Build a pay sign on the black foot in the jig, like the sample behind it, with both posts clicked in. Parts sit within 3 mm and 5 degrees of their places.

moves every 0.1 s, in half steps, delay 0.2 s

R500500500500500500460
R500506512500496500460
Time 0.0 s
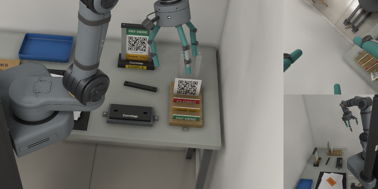C546 R540743511520592467405527517128e482669495

R503518531501488502460
R506532552499478503460
R508542570499472503460
R510548581500468504460
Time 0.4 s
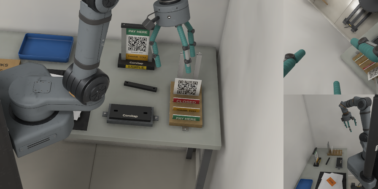C546 R541747517522592469404526508109e483670499

R509550584500466504460
R509550586502466503460
R509550586502466503460
R510550588502464503467
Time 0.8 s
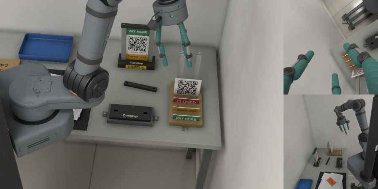C546 R543758535526593474404523484072e488673510

R510550588502464503500
R510550588501464502500
R511550587501466502500
R510550588500466500500
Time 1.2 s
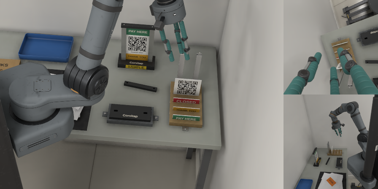C546 R545769554529594481411520459039e492678522

R510548585499464498500
R509548586499464498500
R510550588500464500500
R511548583500466500500
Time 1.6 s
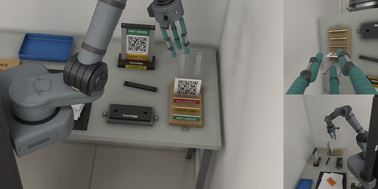C546 R546780573533594488424519437040e495686536

R509544576499470498500
R508536563501474497500
R506526548501480497500
R505518535502484499500
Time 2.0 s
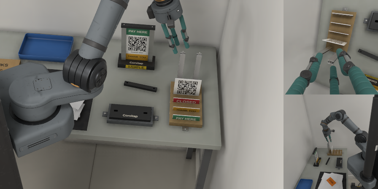C546 R548790590535593494441518422040e497694547

R505514527502488499500
R504508518
R500504507500498500500
R500500500
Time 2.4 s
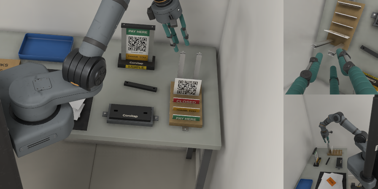C546 R549794596536593497447518417040e497698551

hold
hold
hold
R510520501
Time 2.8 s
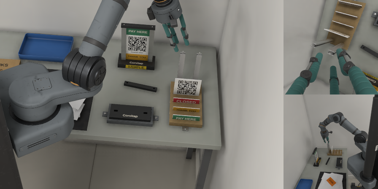C546 R549794596536593498448518417040e497698551

R519542500
R522552498
R522550498
R518540498502498499500
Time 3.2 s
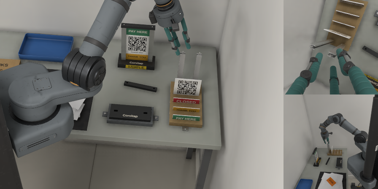C546 R552801596536593497448518417040e500702553

R513530499
R509522499
R507516500
R504508500
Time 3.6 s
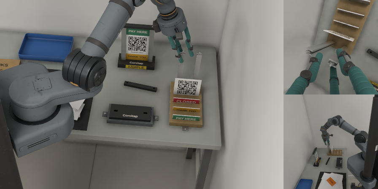C546 R555808595536593498448518416039e503707554

hold
hold
R500500500500500500460
hold
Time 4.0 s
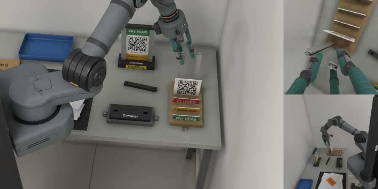C546 R556809595536593498448519416039e504708554

hold
hold
hold
hold
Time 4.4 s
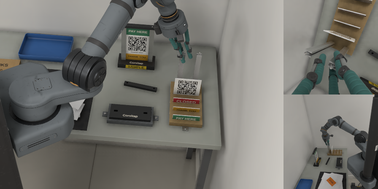C546 R556810595536593498448519416018e504708554

hold
hold
hold
hold
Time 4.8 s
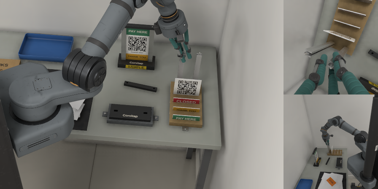C546 R556810595536593498448519416017e504708554

R500476500
R496452500
R475446501
R451456500
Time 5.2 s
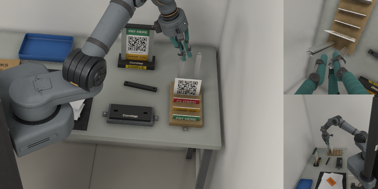C546 R556805596536593498449519416016e503705553

R427474488e460464480
R411492470
R408502453
R410504445
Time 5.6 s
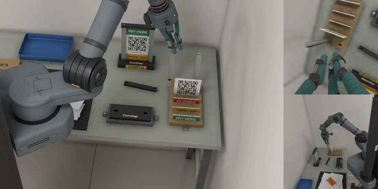C546 R541798593537593499449519416016e494696549

R409504443
R409502443
R408502442
R411504442
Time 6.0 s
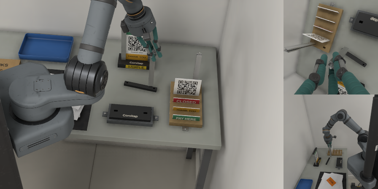C546 R521799581537593499449520416016e484688540

R411504442497504502500
R415504446
R431504456
R447504464499500503500
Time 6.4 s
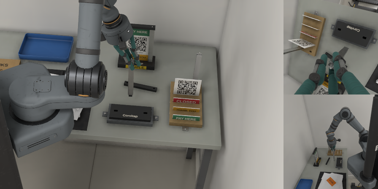C546 R501799568537593498448519417016e473683534

R468506471
R483510475
R491510482
R494508487
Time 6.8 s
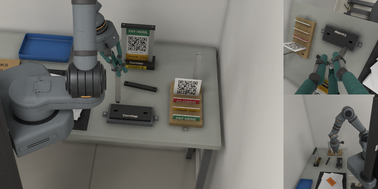C546 R493801561537593498448519417016e469682531

R498504492
hold
hold
hold
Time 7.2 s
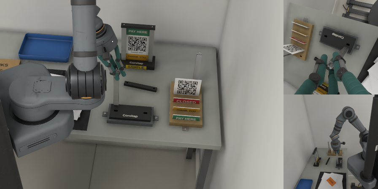C546 R492802559536593497447518417016e469682530

hold
R501500497
R500502493
R501504490
R500504488
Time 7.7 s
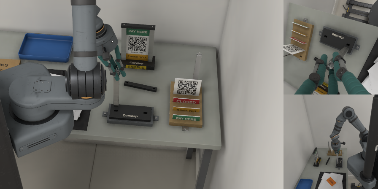C546 R493802559536593497447518417016e469682530

R500504488
R500502488
R499504491
R500504496
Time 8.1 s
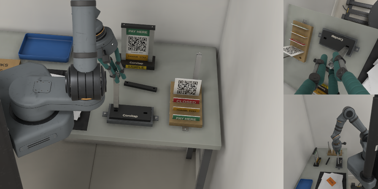C546 R493803556536593497447518417016e469682529

R500506500
R501508502
R500510500e499512498
R500510500
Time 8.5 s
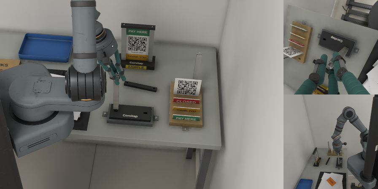C546 R493804556536593497447518417016e469683530

R500508500
R500504500
R500502500
hold
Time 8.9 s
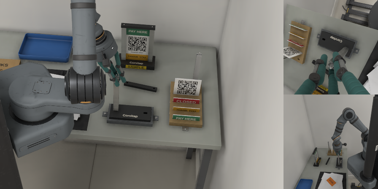C546 R493806556536593497447518417016e468685530

hold
R497504499
R497510499502500499500
R497512499
R500512500
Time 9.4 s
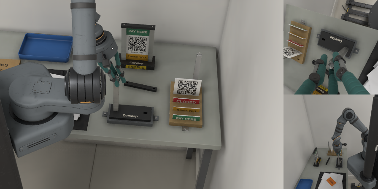C546 R492807555536593498447518417016e468686530

R503516501500500500500
R503520501
R503522501
R504524500
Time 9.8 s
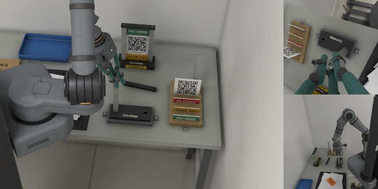C546 R492807555537593498447519417016e468686530

hold
hold
R503520501
R502514499
R502508499
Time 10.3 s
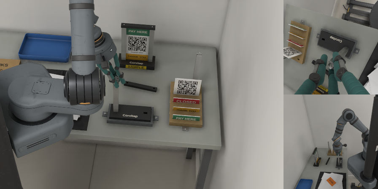C546 R492807555538593498447520417016e468686530

R500502500
R500500500
R500498500
hold
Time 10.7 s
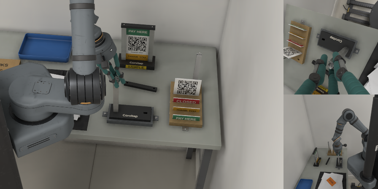C546 R492807555537593498447519417016e467686530

hold
R500498500500500500522
hold
hold
R499500498
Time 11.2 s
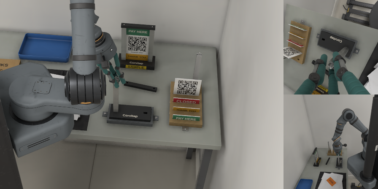C546 R492807555537593498448519417021e467686530

hold
hold
hold
hold
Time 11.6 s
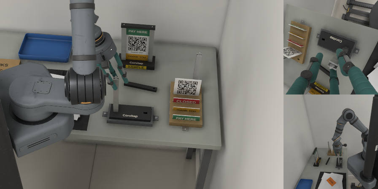C546 R492807555537593498447519417039e467686530

R500476500
R501450502
R503432501
R509424504
R530438514
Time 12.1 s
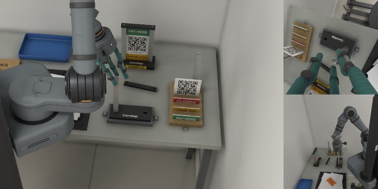C546 R492798556537593498448520417039e468679524

R555464528
R576490540
R588506547498500497500
R591512549
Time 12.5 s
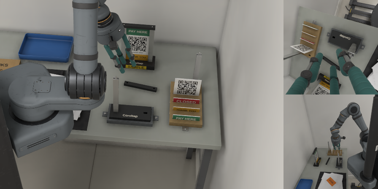C546 R503789561537593498447519417039e474677522

R592512551
R594512550502500496500
R596512549501500494500
R594512550
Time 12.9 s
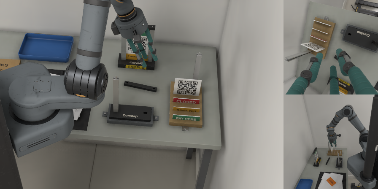C546 R523791572537593497447519417039e484683532

R592512551
R595510552502498496500
R594512550
R588512547501498494500
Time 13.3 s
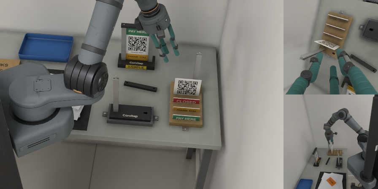C546 R544794583538592497448519417039e494691541

R576510543
R561506535
R546506526
R535504518501500497500
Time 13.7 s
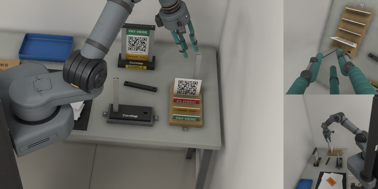C546 R560796592540592497449520417039e503701549

R526504515
R512502509
hold
hold
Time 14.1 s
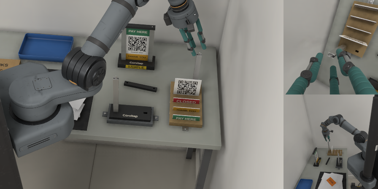C546 R566797595540591497449520417039e506705552

hold
R508516502
R515534502
R519542500
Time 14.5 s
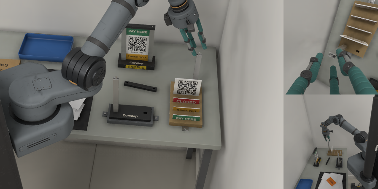C546 R566798595541591497449520417039e506706552

R519538500
R514530501
R510524501502500499500
R509518499
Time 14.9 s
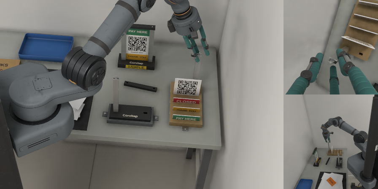C546 R570806595541591497449520417039e509712554

R506514499
R504506500
hold
hold
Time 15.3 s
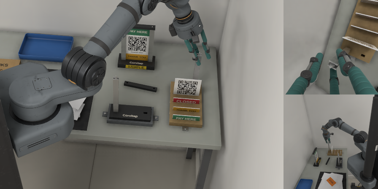C546 R572809594541591498449521417039e510714554

R498500501500500500461
hold
hold
hold
hold
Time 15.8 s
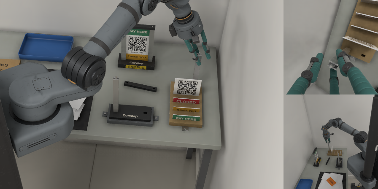C546 R572809595541591498449521417030e510714554

hold
hold
hold
hold
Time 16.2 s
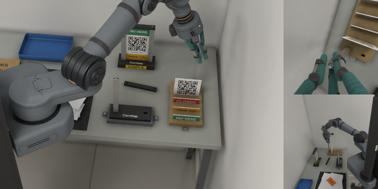C546 R572809595541591498449521417017e510714554

hold
R500478500
R497456499
R479448501
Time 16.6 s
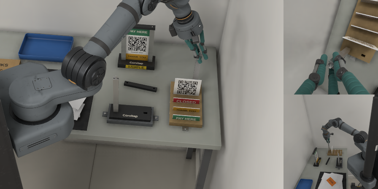C546 R572809595541591498449521417016e510713554

R458454500e475464490
R433472501
R414492497
R411500482
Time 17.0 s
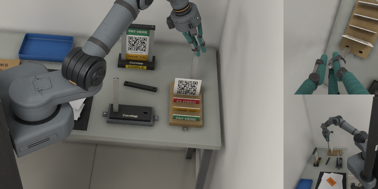C546 R565799595541591498449521417016e504705551

R419502463
R427504442
R434504428
R436504422
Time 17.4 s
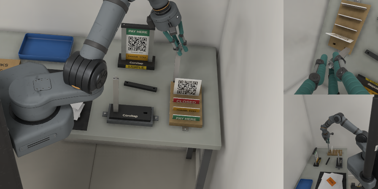C546 R547799590542591498449522417016e495696546

R436506422
R437506424
R441504426
R452504438
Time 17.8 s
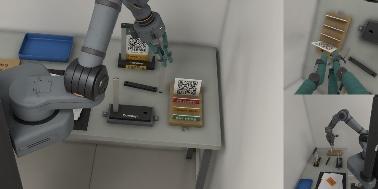C546 R532799573542591498449522417016e488688534

R466506453
R477508467
R486510473
R495508480
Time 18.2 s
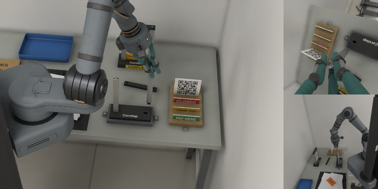C546 R523800560541591498449521417016e483685528

R498508485
hold
R501502497
hold
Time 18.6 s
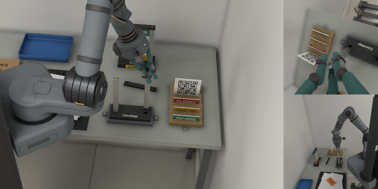C546 R521802556541591497448521417016e483685526

hold
hold
R499500498
R499500494
R498500489e498500485
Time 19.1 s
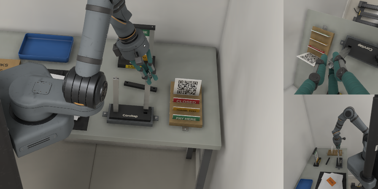C546 R521802556541591497448521417016e483685526

R500502488
R500504493
R500506500
R501508502
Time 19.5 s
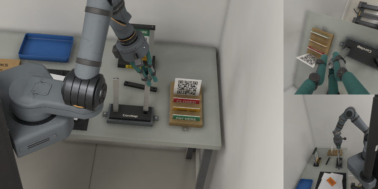C546 R521803554541591497448521417016e483686524

R500508500
R499510498
R500510500
hold
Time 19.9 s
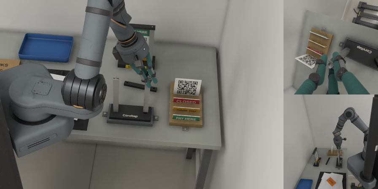C546 R521805554541591497448521417016e483687525

hold
hold
R499506498
R496512498502500499500
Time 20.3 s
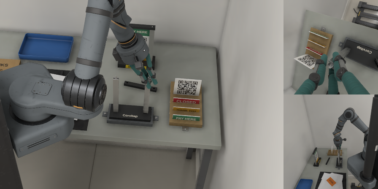C546 R521806554541591497448521417016e484687526

R497512499
R500510500
R502514499
R504518500
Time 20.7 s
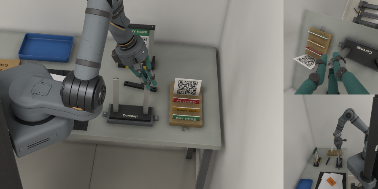C546 R521807554542591498449522417016e483689526

R504522500
R504524500
R503524501
hold
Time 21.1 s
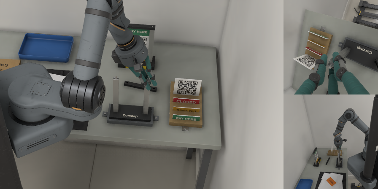C546 R521807554542591498449522417016e484689527

hold
R503518501
R502512499
R500506500
R500500500
R500498500
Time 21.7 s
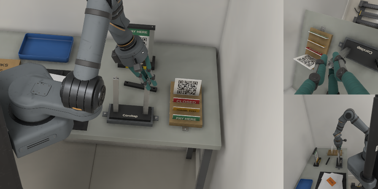C546 R521807554542591498449522417016e483689526

R498496501
hold
R499496498
hold
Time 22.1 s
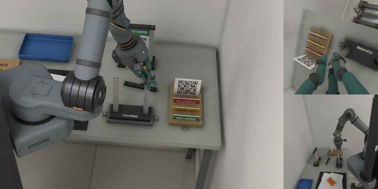C546 R521807554542591498449521417016e483689526

hold
R500500500
hold
hold
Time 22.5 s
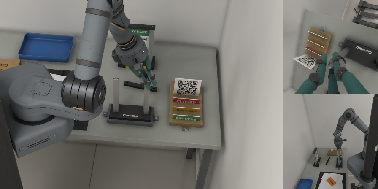C546 R521807554542591498449522417016e483688526

hold
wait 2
R500500500
hold
hold
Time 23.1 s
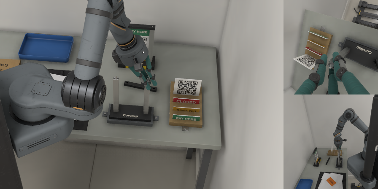C546 R521807554541591498448521417016e484689526

hold
R499498498500500500522
hold
R500500500
hold
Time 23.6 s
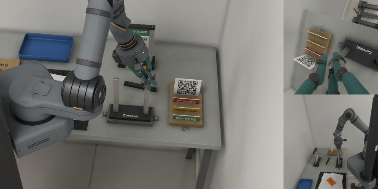C546 R521807554541591498448521417020e484688526

hold
R500500500
hold
hold
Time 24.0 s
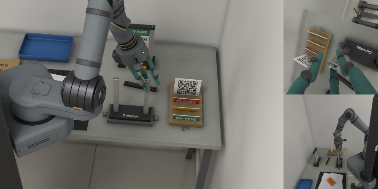C546 R521807554541591498448521417039e484688526

R498476501
R498452501
R502434499
R506430499502502499487
R517456501503506498500
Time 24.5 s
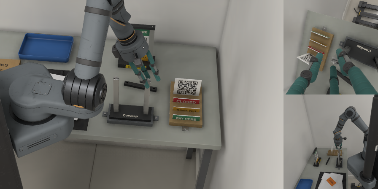C546 R521798554541591498449521417039e482682521

R533492503503512498500
R552532508506518499500
R565558510509520499500
R566570509510522501500
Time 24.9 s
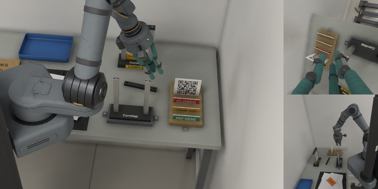C546 R528795555542591498442525422026e485682521

R564568508511522503500
R559564508510520505500
R554562507510520508500
R549556507508518514500
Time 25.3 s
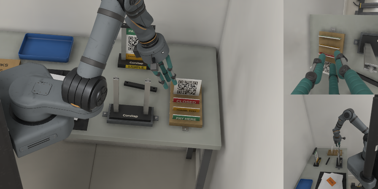C546 R542810556539592497429528435026e497693528

R544552506507516519500
R538546505506514525500
R534540505505512527500
R529534506506512525500
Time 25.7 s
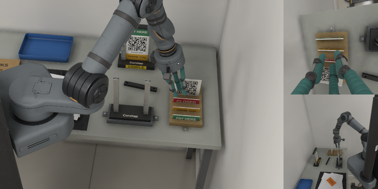C546 R551821558525597497418519446026e511702533

R525532503505510523500
R520524502504508518500
R514518503504506514500
R509514504503504512500
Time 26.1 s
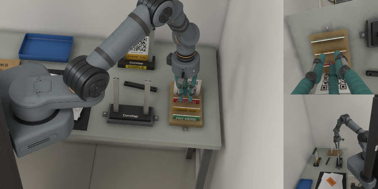C546 R557828559507600499412505454026e522711533

R508510502502502508500
R504506500502502503500
R502502499
hold
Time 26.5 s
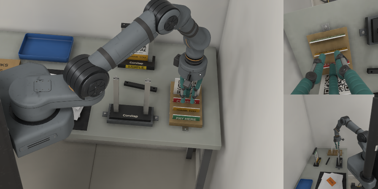C546 R559831559500600500410500456026e525715533

hold
R500516500
R500534500
R501542502500498500500
R501540502
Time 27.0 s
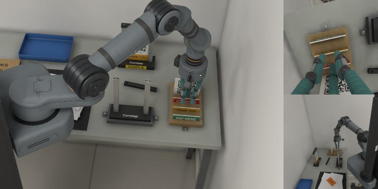C546 R559833559500600500410500456026e526718533

R501532502
R500526500
R500518500
R500514500
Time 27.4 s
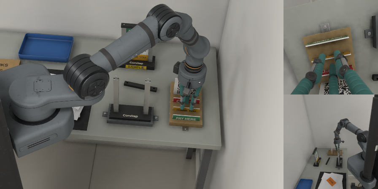C546 R559841559500600500411500455026e528724535

hold
hold
R500500500500500500474
hold
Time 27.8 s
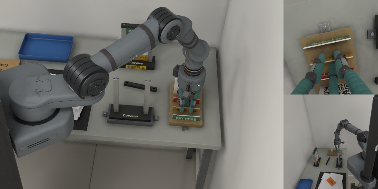C546 R559843559500600500411500455026e528725535

hold
hold
hold
hold
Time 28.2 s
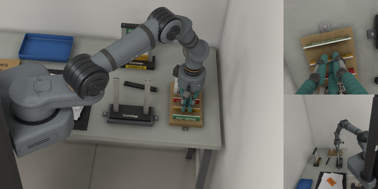C546 R559844559500600500411500455009e528725535

hold
hold
hold
hold
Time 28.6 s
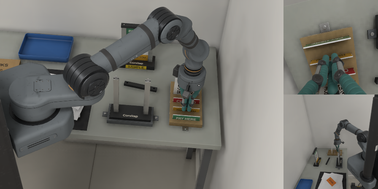C546 R559844559500600500411500455007e528725535

R500478500
R497454499
R489430497
R479418496
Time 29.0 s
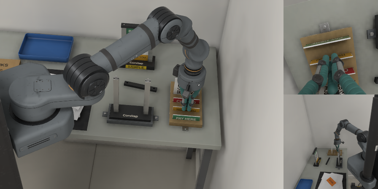C546 R559840559500600500411500455007e527721534

R468412498498500501500
R460412496
R457412496
R456412494
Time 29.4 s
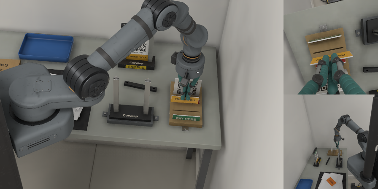C546 R554822559501600500411501455007e520704531

R456412494
R456414497
R450422495
R443432495
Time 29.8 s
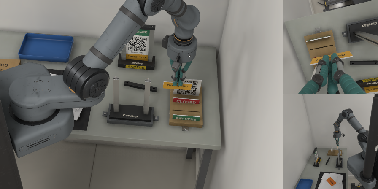C546 R545803558501600500411501455007e509689525

R433446494
R424464495499502503500
R414482494
R410494492
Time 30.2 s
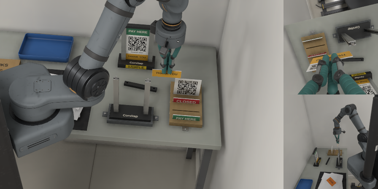C546 R531789556501600500411501455007e497679520

R418500492
R430504494
R446506496
R460508496
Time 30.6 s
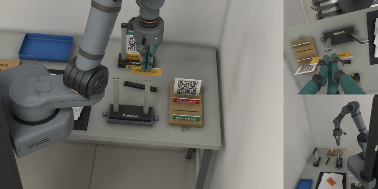C546 R513787555500600500410501456007e487674517

R473508498
R480508498
R490504499500500500500
hold
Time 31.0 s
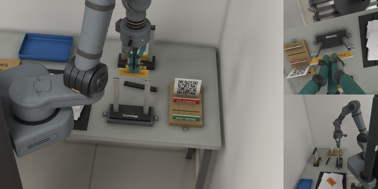C546 R505789554500600500410500456007e484674517

R500500500
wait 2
R501502502
R502506503500498500500
R503510505
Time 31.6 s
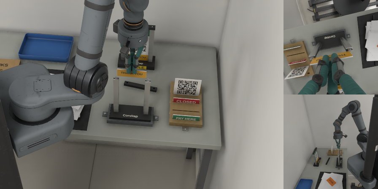C546 R504790554500600500410500456007e484674517

R502512503
R500510500
R499510498
R500510500
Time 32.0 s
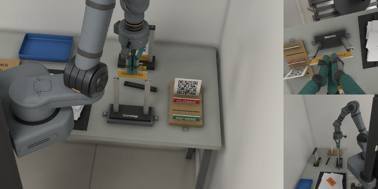C546 R505792555500600500411500455007e485675519

R500512500e508508502
R500512500
R502510499
R500510500
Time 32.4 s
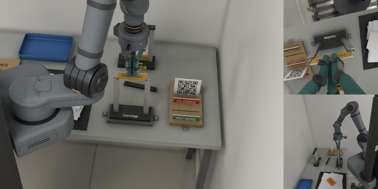C546 R504794554500600500411500455007e487676520

R500510500
R500506500
hold
hold
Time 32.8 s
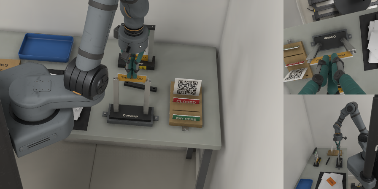C546 R505796554500600500411500455007e487677521

R500522500
R500546500
R499568503
R499580503
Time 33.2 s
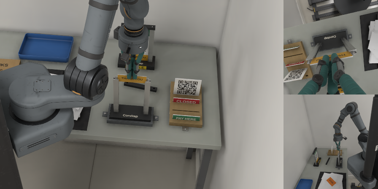C546 R504800554500600500411500455007e489679524

R500586500
R500584500
R501578502
R501570502
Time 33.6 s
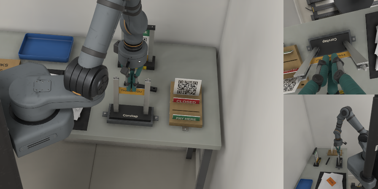C546 R504818554500600499411500455007e496690536

R501556502
R501542502e511538514
R498532501
R498524501
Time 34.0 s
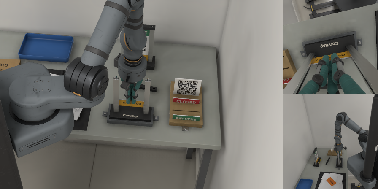C546 R505832554500600500410500455007e499701543

R500516500
R500514500
Re500508488
hold
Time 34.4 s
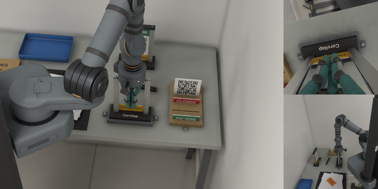C546 R504837554500600500411500455007e500705545

hold
hold
R501500502498500501513
hold
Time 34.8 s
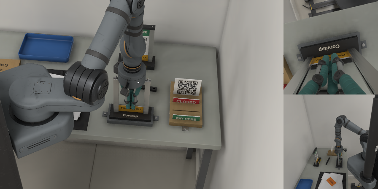C546 R504838554500600500411500455007e500706543

hold
hold
hold
hold
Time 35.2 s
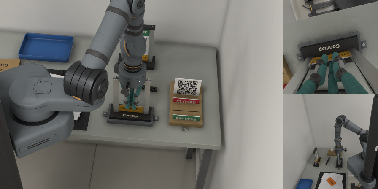C546 R505838555500600499411499455020e500706543

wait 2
R499478498
R499452498
R500428500
R499412498500500500500
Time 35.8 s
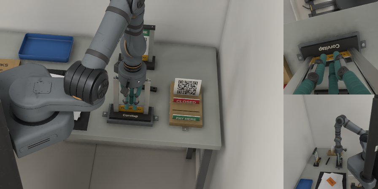C546 R505834554500600499411499455020e498701541

R500402500
R500398500
R499398498
R502400499
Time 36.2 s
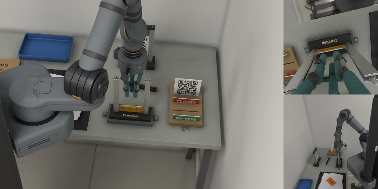C546 R505814555500600500411500455020e492685529

R509414504498500497500
R519432507498500492506
R538466516497500480500
R557498524498500473500
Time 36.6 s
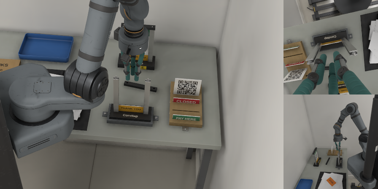C546 R506794555502600500411502455020e486676518

R569518532497500469500
R576526536497500469500
R577530537499500472500
R580532538500500477500
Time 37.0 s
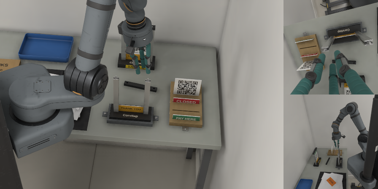C546 R518794560521598498413518455026e487679526

R583532540499500484500
R587534543501500490500
R589538542501500494500
R588538540
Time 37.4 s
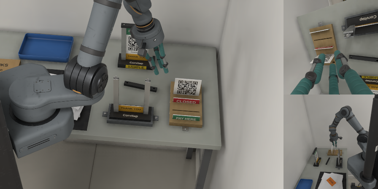C546 R535801568534594497416529455026e494688536

R582534539
R573530535
R560524529
R546518521
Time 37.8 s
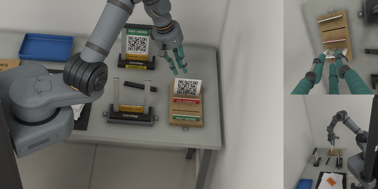C546 R554809577534594497416530455026e505699544

R536514516
R525510510
R513506506501500497500
hold
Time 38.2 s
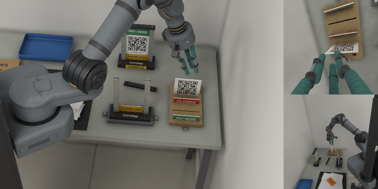C546 R563812581535594497416530455026e509705547

hold
R500500500
R501504502
R501524502
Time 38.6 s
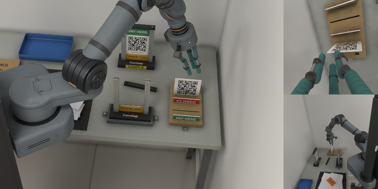C546 R564813581536593498416531455026e509705547

R501544502
R499554503
R499554503
R500544500
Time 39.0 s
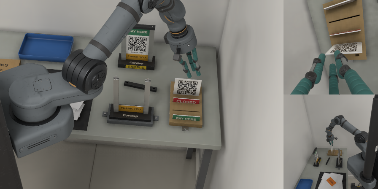C546 R564819581536593497416531455026e511711550

R500534500
R500524500
R500518500
hold
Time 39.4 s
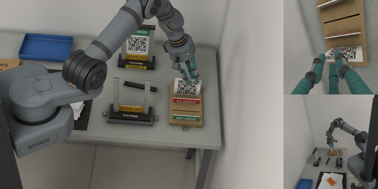C546 R564829581536593497416531455026e513717551

R500502500
hold
R500500500502500499474
hold
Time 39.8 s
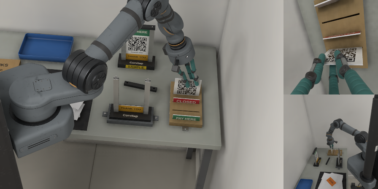C546 R564830582536593498416531455026e513718551

hold
hold
hold
hold
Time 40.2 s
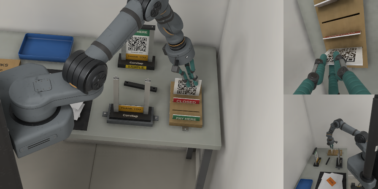C546 R564830582536593498416532455012e513717551

hold
hold
hold
hold
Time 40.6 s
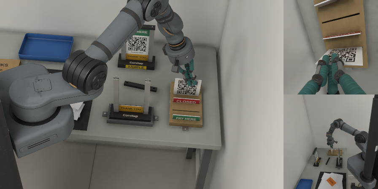C546 R564830582536593498416532455007e513717551

R500480500
R497456499
R484436493
R472428485
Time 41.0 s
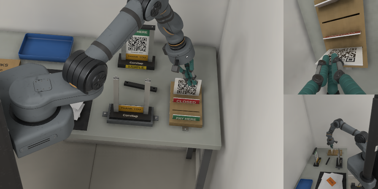C546 R564827582536593498416532455007e512714550

R458426477
R445428472
R442430470
R441432468
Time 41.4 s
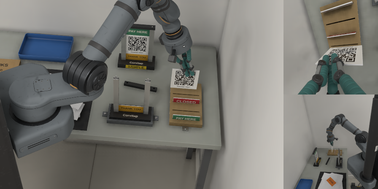C546 R557812578537593499417533455007e504698544

R439430469
R439430469
R439430469
R441432468e458456446
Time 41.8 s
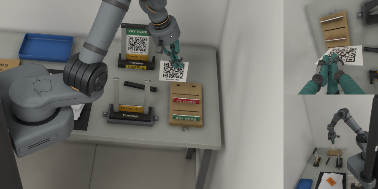C546 R544796572537593499417533455007e493684534

R442432470e458460444
R441434468
R432448466
R428464467
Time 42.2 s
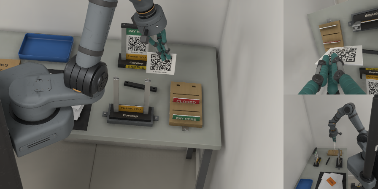C546 R531780565537593499417533455007e483675521

R433484468
R442500470
R453508477
R464510484
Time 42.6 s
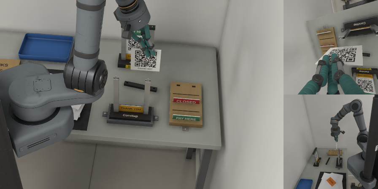C546 R516774558537593499417533455007e475670511

R474510488
R481508493
R490504495
R498502497499500503500
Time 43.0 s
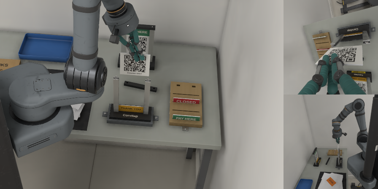C546 R509776554537593498417532455007e473670510

R500500500
hold
hold
hold
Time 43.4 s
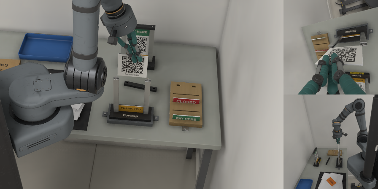C546 R508776554535594498416531455007e473670510

R500502500
R500508500499500498500
R499510503
R499510503501500497500
R500512500
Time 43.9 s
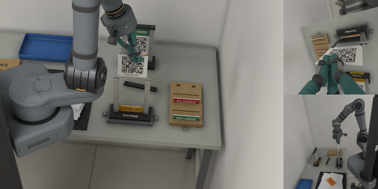C546 R508777554536593497416531455007e474670511

R499512498500500500500
R500510500
R500510500
R500512500
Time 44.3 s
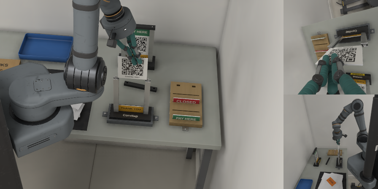C546 R508779554537593498417532455007e474671513

R500512500
R500510500
R500510500
hold
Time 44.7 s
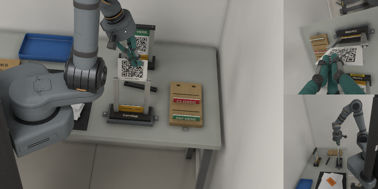C546 R508782554537593497416532455007e474671515

R500502500
hold
hold
R500522500
R501548502
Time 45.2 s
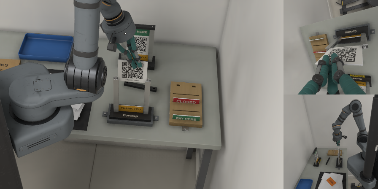C546 R508783554537593498416532455007e474671515

R501570502
R501582502
R498582501
R498574501
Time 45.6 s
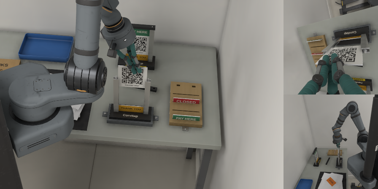C546 R508795554537593497416532455007e477677527

R498560501
R498546501
R498532501
R500524500
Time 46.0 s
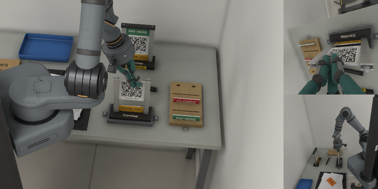C546 R508810554537593497416532455007e478687536

R501518502
R501512502
R501506502
hold
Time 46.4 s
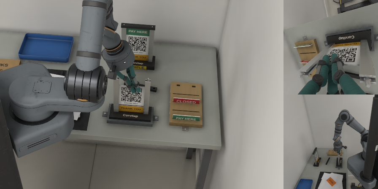C546 R508815554537593497416532455007e479691537

hold
R498500501500500500513
hold
hold
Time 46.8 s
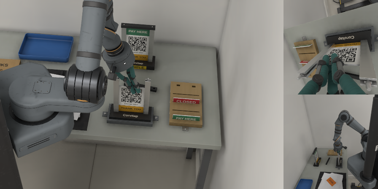C546 R508816554537593497416532455007e479691537

hold
R502500499
hold
hold
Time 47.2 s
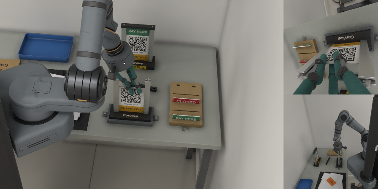C546 R508816554537593497416532455020e479691537

hold
hold
R500476500
R500450500
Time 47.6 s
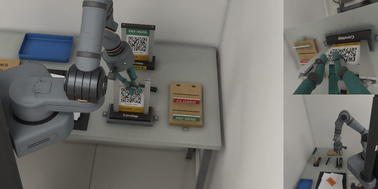C546 R508816554537593497416532455020e479691537

R502426499
R506414499e493440443
R525422494e502456435
R548440490500500500506
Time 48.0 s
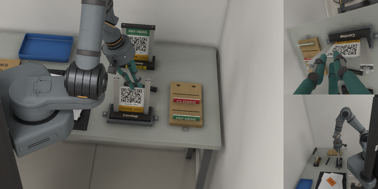C546 R508803554537593498416532455020e478679529

R575464489
R593488487
R596510488
R589528488498500497500
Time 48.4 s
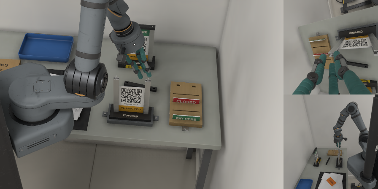C546 R520792553536593499416532455026e484676520

R576552491
R567570494
R561582493
R557586493
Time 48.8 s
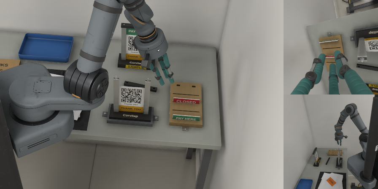C546 R539801550537593497416531455026e496685525

R552582494
R546572495
R537560499
R528546499
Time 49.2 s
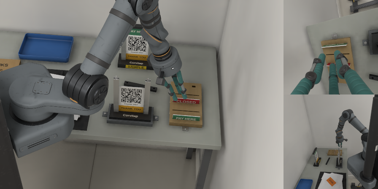C546 R551819548537593497416531455026e508700528

R521532499
R513524499502500499500
R507512500
hold
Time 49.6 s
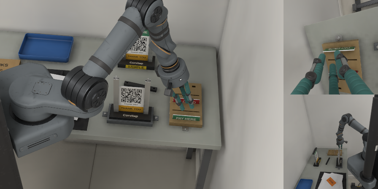C546 R557828548537593497417532455026e513707528

R500500500
hold
R500504500
R500520500
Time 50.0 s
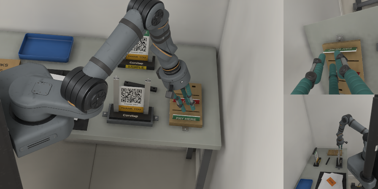C546 R558829548537593498417532455026e513708528

R498538501
R498548501
R500548500
R500538500
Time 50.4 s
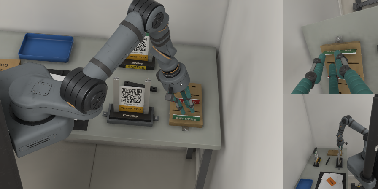C546 R557835548537593497417532455026e514714529

R500530500
R498522501502500499500
R500516500
hold
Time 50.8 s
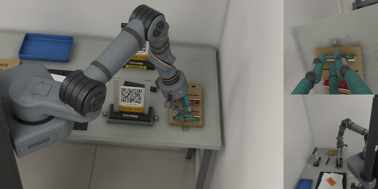C546 R557843548537593497417532455026e514721530

R500502500
R500500500500500500474
hold
hold
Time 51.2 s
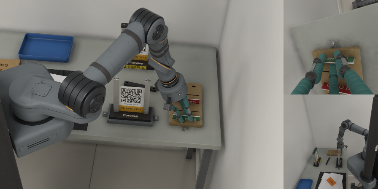C546 R557845548538593498417533456026e514722529

hold
hold
hold
hold
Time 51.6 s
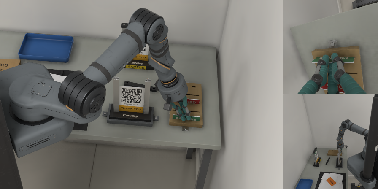C546 R557845548538593498417533456008e514722529

hold
hold
hold
R499478498
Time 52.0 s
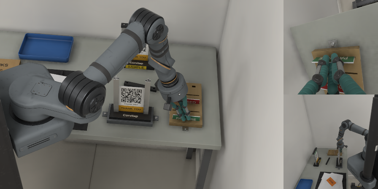C546 R557845548538593498417533455007e514722529

R499452498
R491428501
R485412502
R478404502
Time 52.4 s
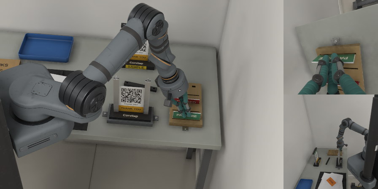C546 R557835548538593498417533456007e513713528

R472404503
R470402504
R469404503
R467408504
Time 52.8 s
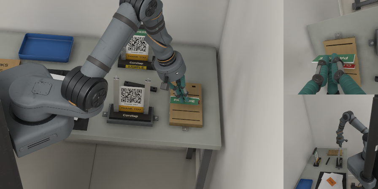C546 R551813548538592499417533456007e505694525

R461414505
R449428505
R441444508
R429460511
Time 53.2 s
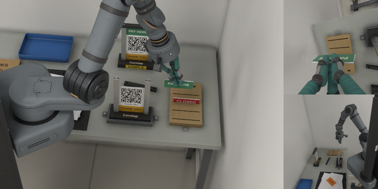C546 R543795549538592498417533456007e494680520

R417476511
R405490514
R401498514
R410502513
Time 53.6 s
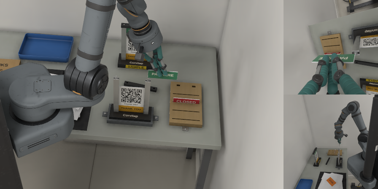C546 R525788551538592498417534456007e482674518

R425506511
R443508507e480502505
R458510507e488506503
R469510503e492508502
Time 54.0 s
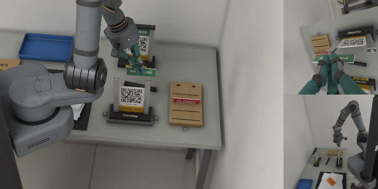C546 R509789554539592498417534455007e475673520

R479508504
R488504503
hold
hold
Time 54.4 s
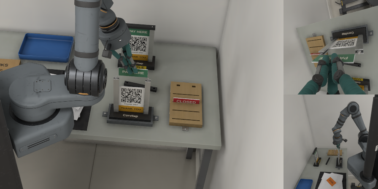C546 R504790554538593497417533456007e474674520

hold
hold
R500502500
R501506502
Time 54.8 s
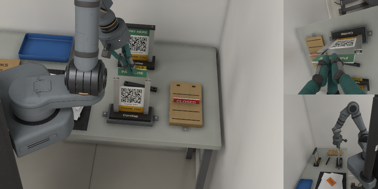C546 R504790554538593498417533455007e474674520

R501510502498498501500
R501512502
R500512500
R500510500
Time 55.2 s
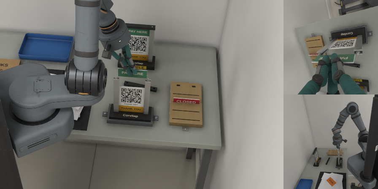C546 R504792554537593497417532454007e474675522

R500510500
R500512500
R498512501
R500510500
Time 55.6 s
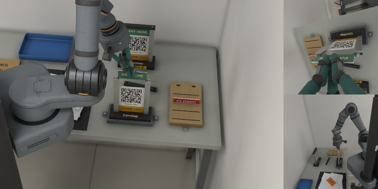C546 R504795554537593497417532455007e474676524

R500510500
R500510500501500502500
R500508500
hold
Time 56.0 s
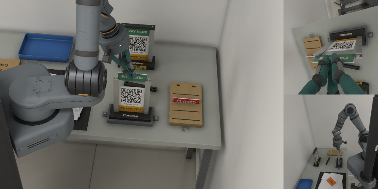C546 R504797554537593497417532455007e474678526

hold
R500514500
R500528500
R499528503
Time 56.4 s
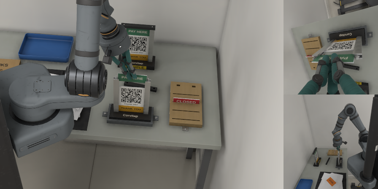C546 R504799554537593497417532455007e475678527

R498520501
R500514500
R500510500
R501506502
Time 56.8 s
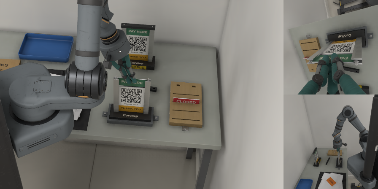C546 R504804554537593497417532455007e475682530

hold
hold
R500500500500500500513
hold
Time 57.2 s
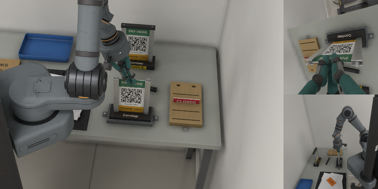C546 R504804554537593497417532455007e475682531

hold
hold
hold
hold
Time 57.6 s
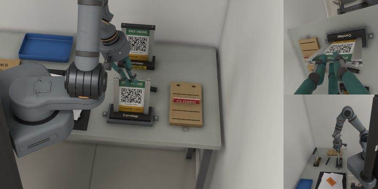C546 R504804554537593497417532455020e475682531

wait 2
R500478500
R501456502
R500444504
R504448510500502500530
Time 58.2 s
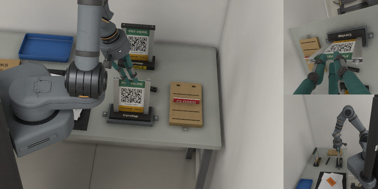C546 R504800555537593498417532455020e475679528

R508480528500504500500
R514518545502506499500
R518548559502508499500
R519564566504508500500
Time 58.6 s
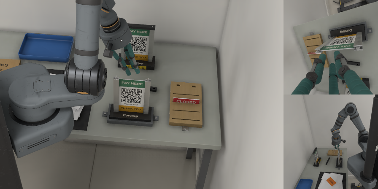C546 R506795560537593497415532457032e475678529

R519570566506508501500
R517572562505508504500
R516574561505508509500
R514576557506506513500
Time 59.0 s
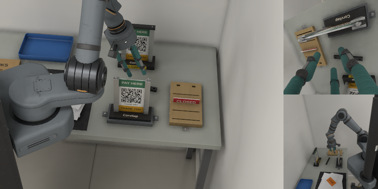C546 R510810574535594496412531464050e479690546

R514576553505506520500
R512578549506506525500
R510572543507504526500
R509566537505504527500
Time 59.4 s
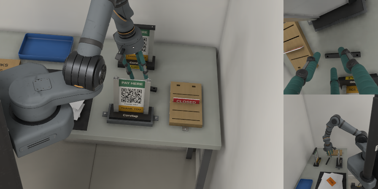C546 R512827586521598497407519470050e488703559

R506552529505504523500
R502540522505502516500
R502528515505502511500
R502520511504502510500
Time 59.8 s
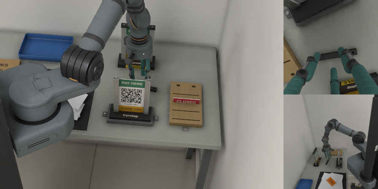C546 R514839592504600499404504473050e497714565

R501512506
R501504502
hold
R500498500500500500500
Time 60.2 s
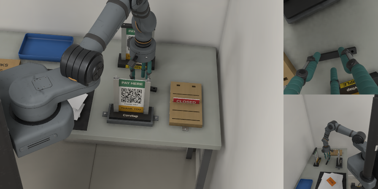C546 R514842594500600500404500474050e500718565

hold
hold
R500520500
R497536499
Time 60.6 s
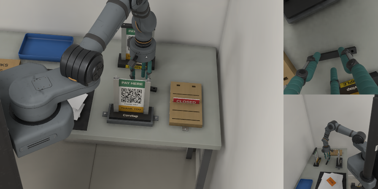C546 R514842594500600500404500474050e500718565

R497536499
R498528501
R500520500
R499514498
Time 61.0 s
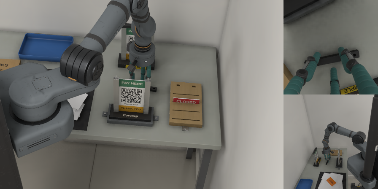C546 R514849594500600500404500474050e500724567

R500508500
hold
hold
R500498500500500500460
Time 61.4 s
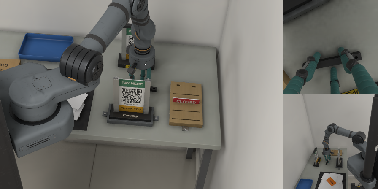C546 R514851594500600500404500474050e500726567

R500498500500500500460
R500500500500500500460
R500502500500500500460
R500500500500500500460
hold
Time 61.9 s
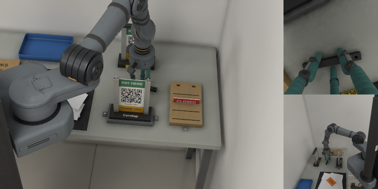C546 R514851594500600500404500474035e500726567

hold
hold
hold
hold
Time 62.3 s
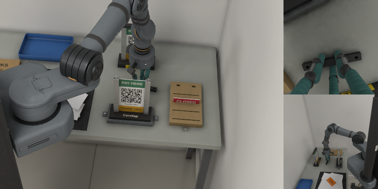C546 R514851594500600500404500474028e500725567

hold
hold
R499480498
R498456497
R496436486500498500500
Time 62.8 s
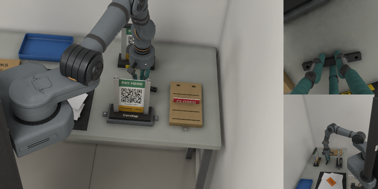C546 R513851594500600500404500474027e500724567

R493424474498494501500
R491420463498494501500
R489418460498492501500
R488418458498492501500
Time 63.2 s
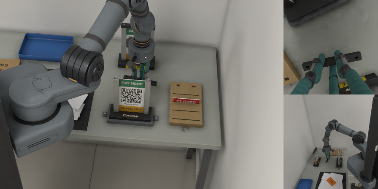C546 R513836590500600501404501471027e498709561

R488416458498492501500
R490416457498492501500
R488418458498492501500
R488418458498492501500
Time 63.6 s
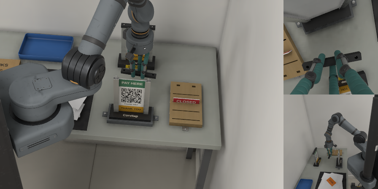C546 R510817581501600501406501465027e494692548

R490420457498492501500
R488428453498492501500
R487440449497492502500
R487464449
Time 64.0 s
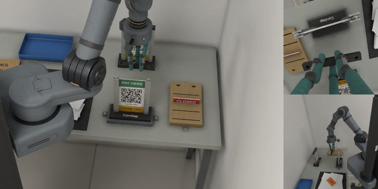C546 R508799571501600501408501460027e488680533

R488488453498496501500
R491502463
R497506472
R496508479
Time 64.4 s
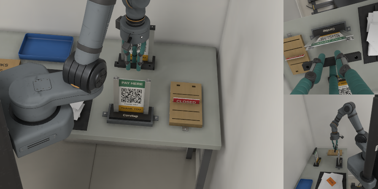C546 R505793561500600501410500456027e486675524

R498506485
R500502493
hold
R500500500
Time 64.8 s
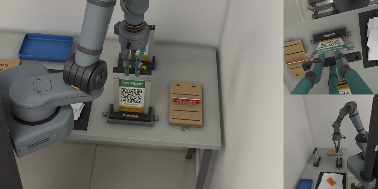C546 R505794557500600500410500456027e486675523

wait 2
R501500497
R500502493
R499504491500498500500
R499504491
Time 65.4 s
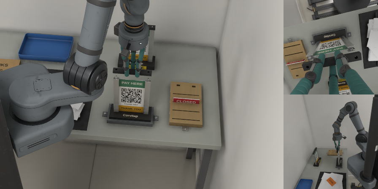C546 R505794556500600500410500456027e486675522

R500504488
R499506491
R501508497
R500510500
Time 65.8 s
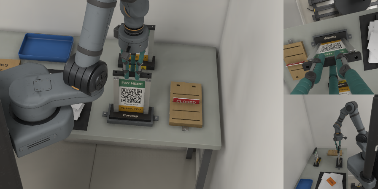C546 R505796554500600500411500455027e486675522

R500510500
R500510500
R500510500
R500510500
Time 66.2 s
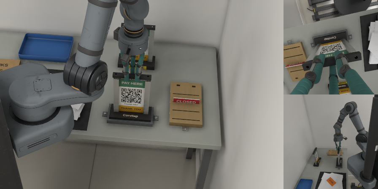C546 R505798554500600500411500455027e487676523

R500510500
hold
R500502500
hold
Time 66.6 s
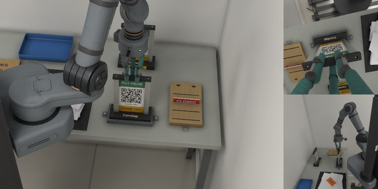C546 R505800554500600500411500455027e488677524

hold
R500500500500500500518
hold
hold
hold
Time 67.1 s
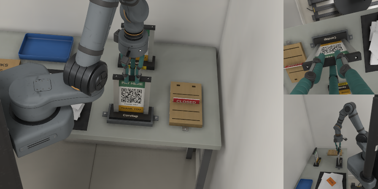C546 R505800554500600500411500455033e488677525

hold
hold
R500496500
R502476499
R505456497501500497500
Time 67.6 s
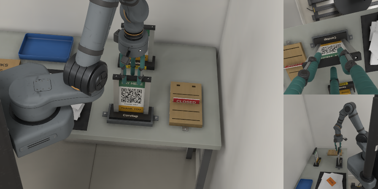C546 R505800554500600500411500455045e488677524

R514442489499500491500
R526440482498500482500
R539450476497500476500
R543464474496500474500
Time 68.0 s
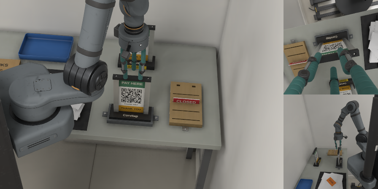C546 R507789552505600500411504455045e482672515

R537472477498500478500
R527480483498500482500
R520486487499500487500
R515488491498500489500
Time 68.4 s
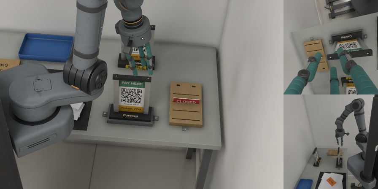C546 R515782547522598499413519455045e477670508

hold
hold
hold
hold
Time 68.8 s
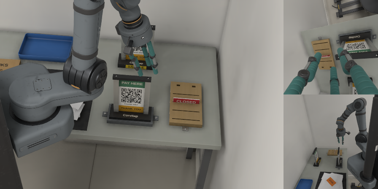C546 R518780545528596499414524455045e476669507

hold
hold
hold
hold
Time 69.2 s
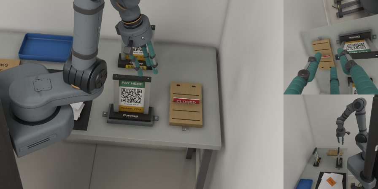C546 R518780545528596498414524455045e476669507

hold
hold
hold
hold
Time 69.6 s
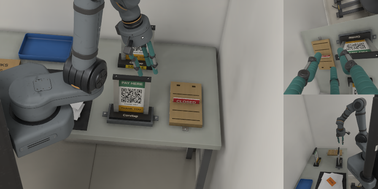C546 R518780545528596498414524455045e476669507

done
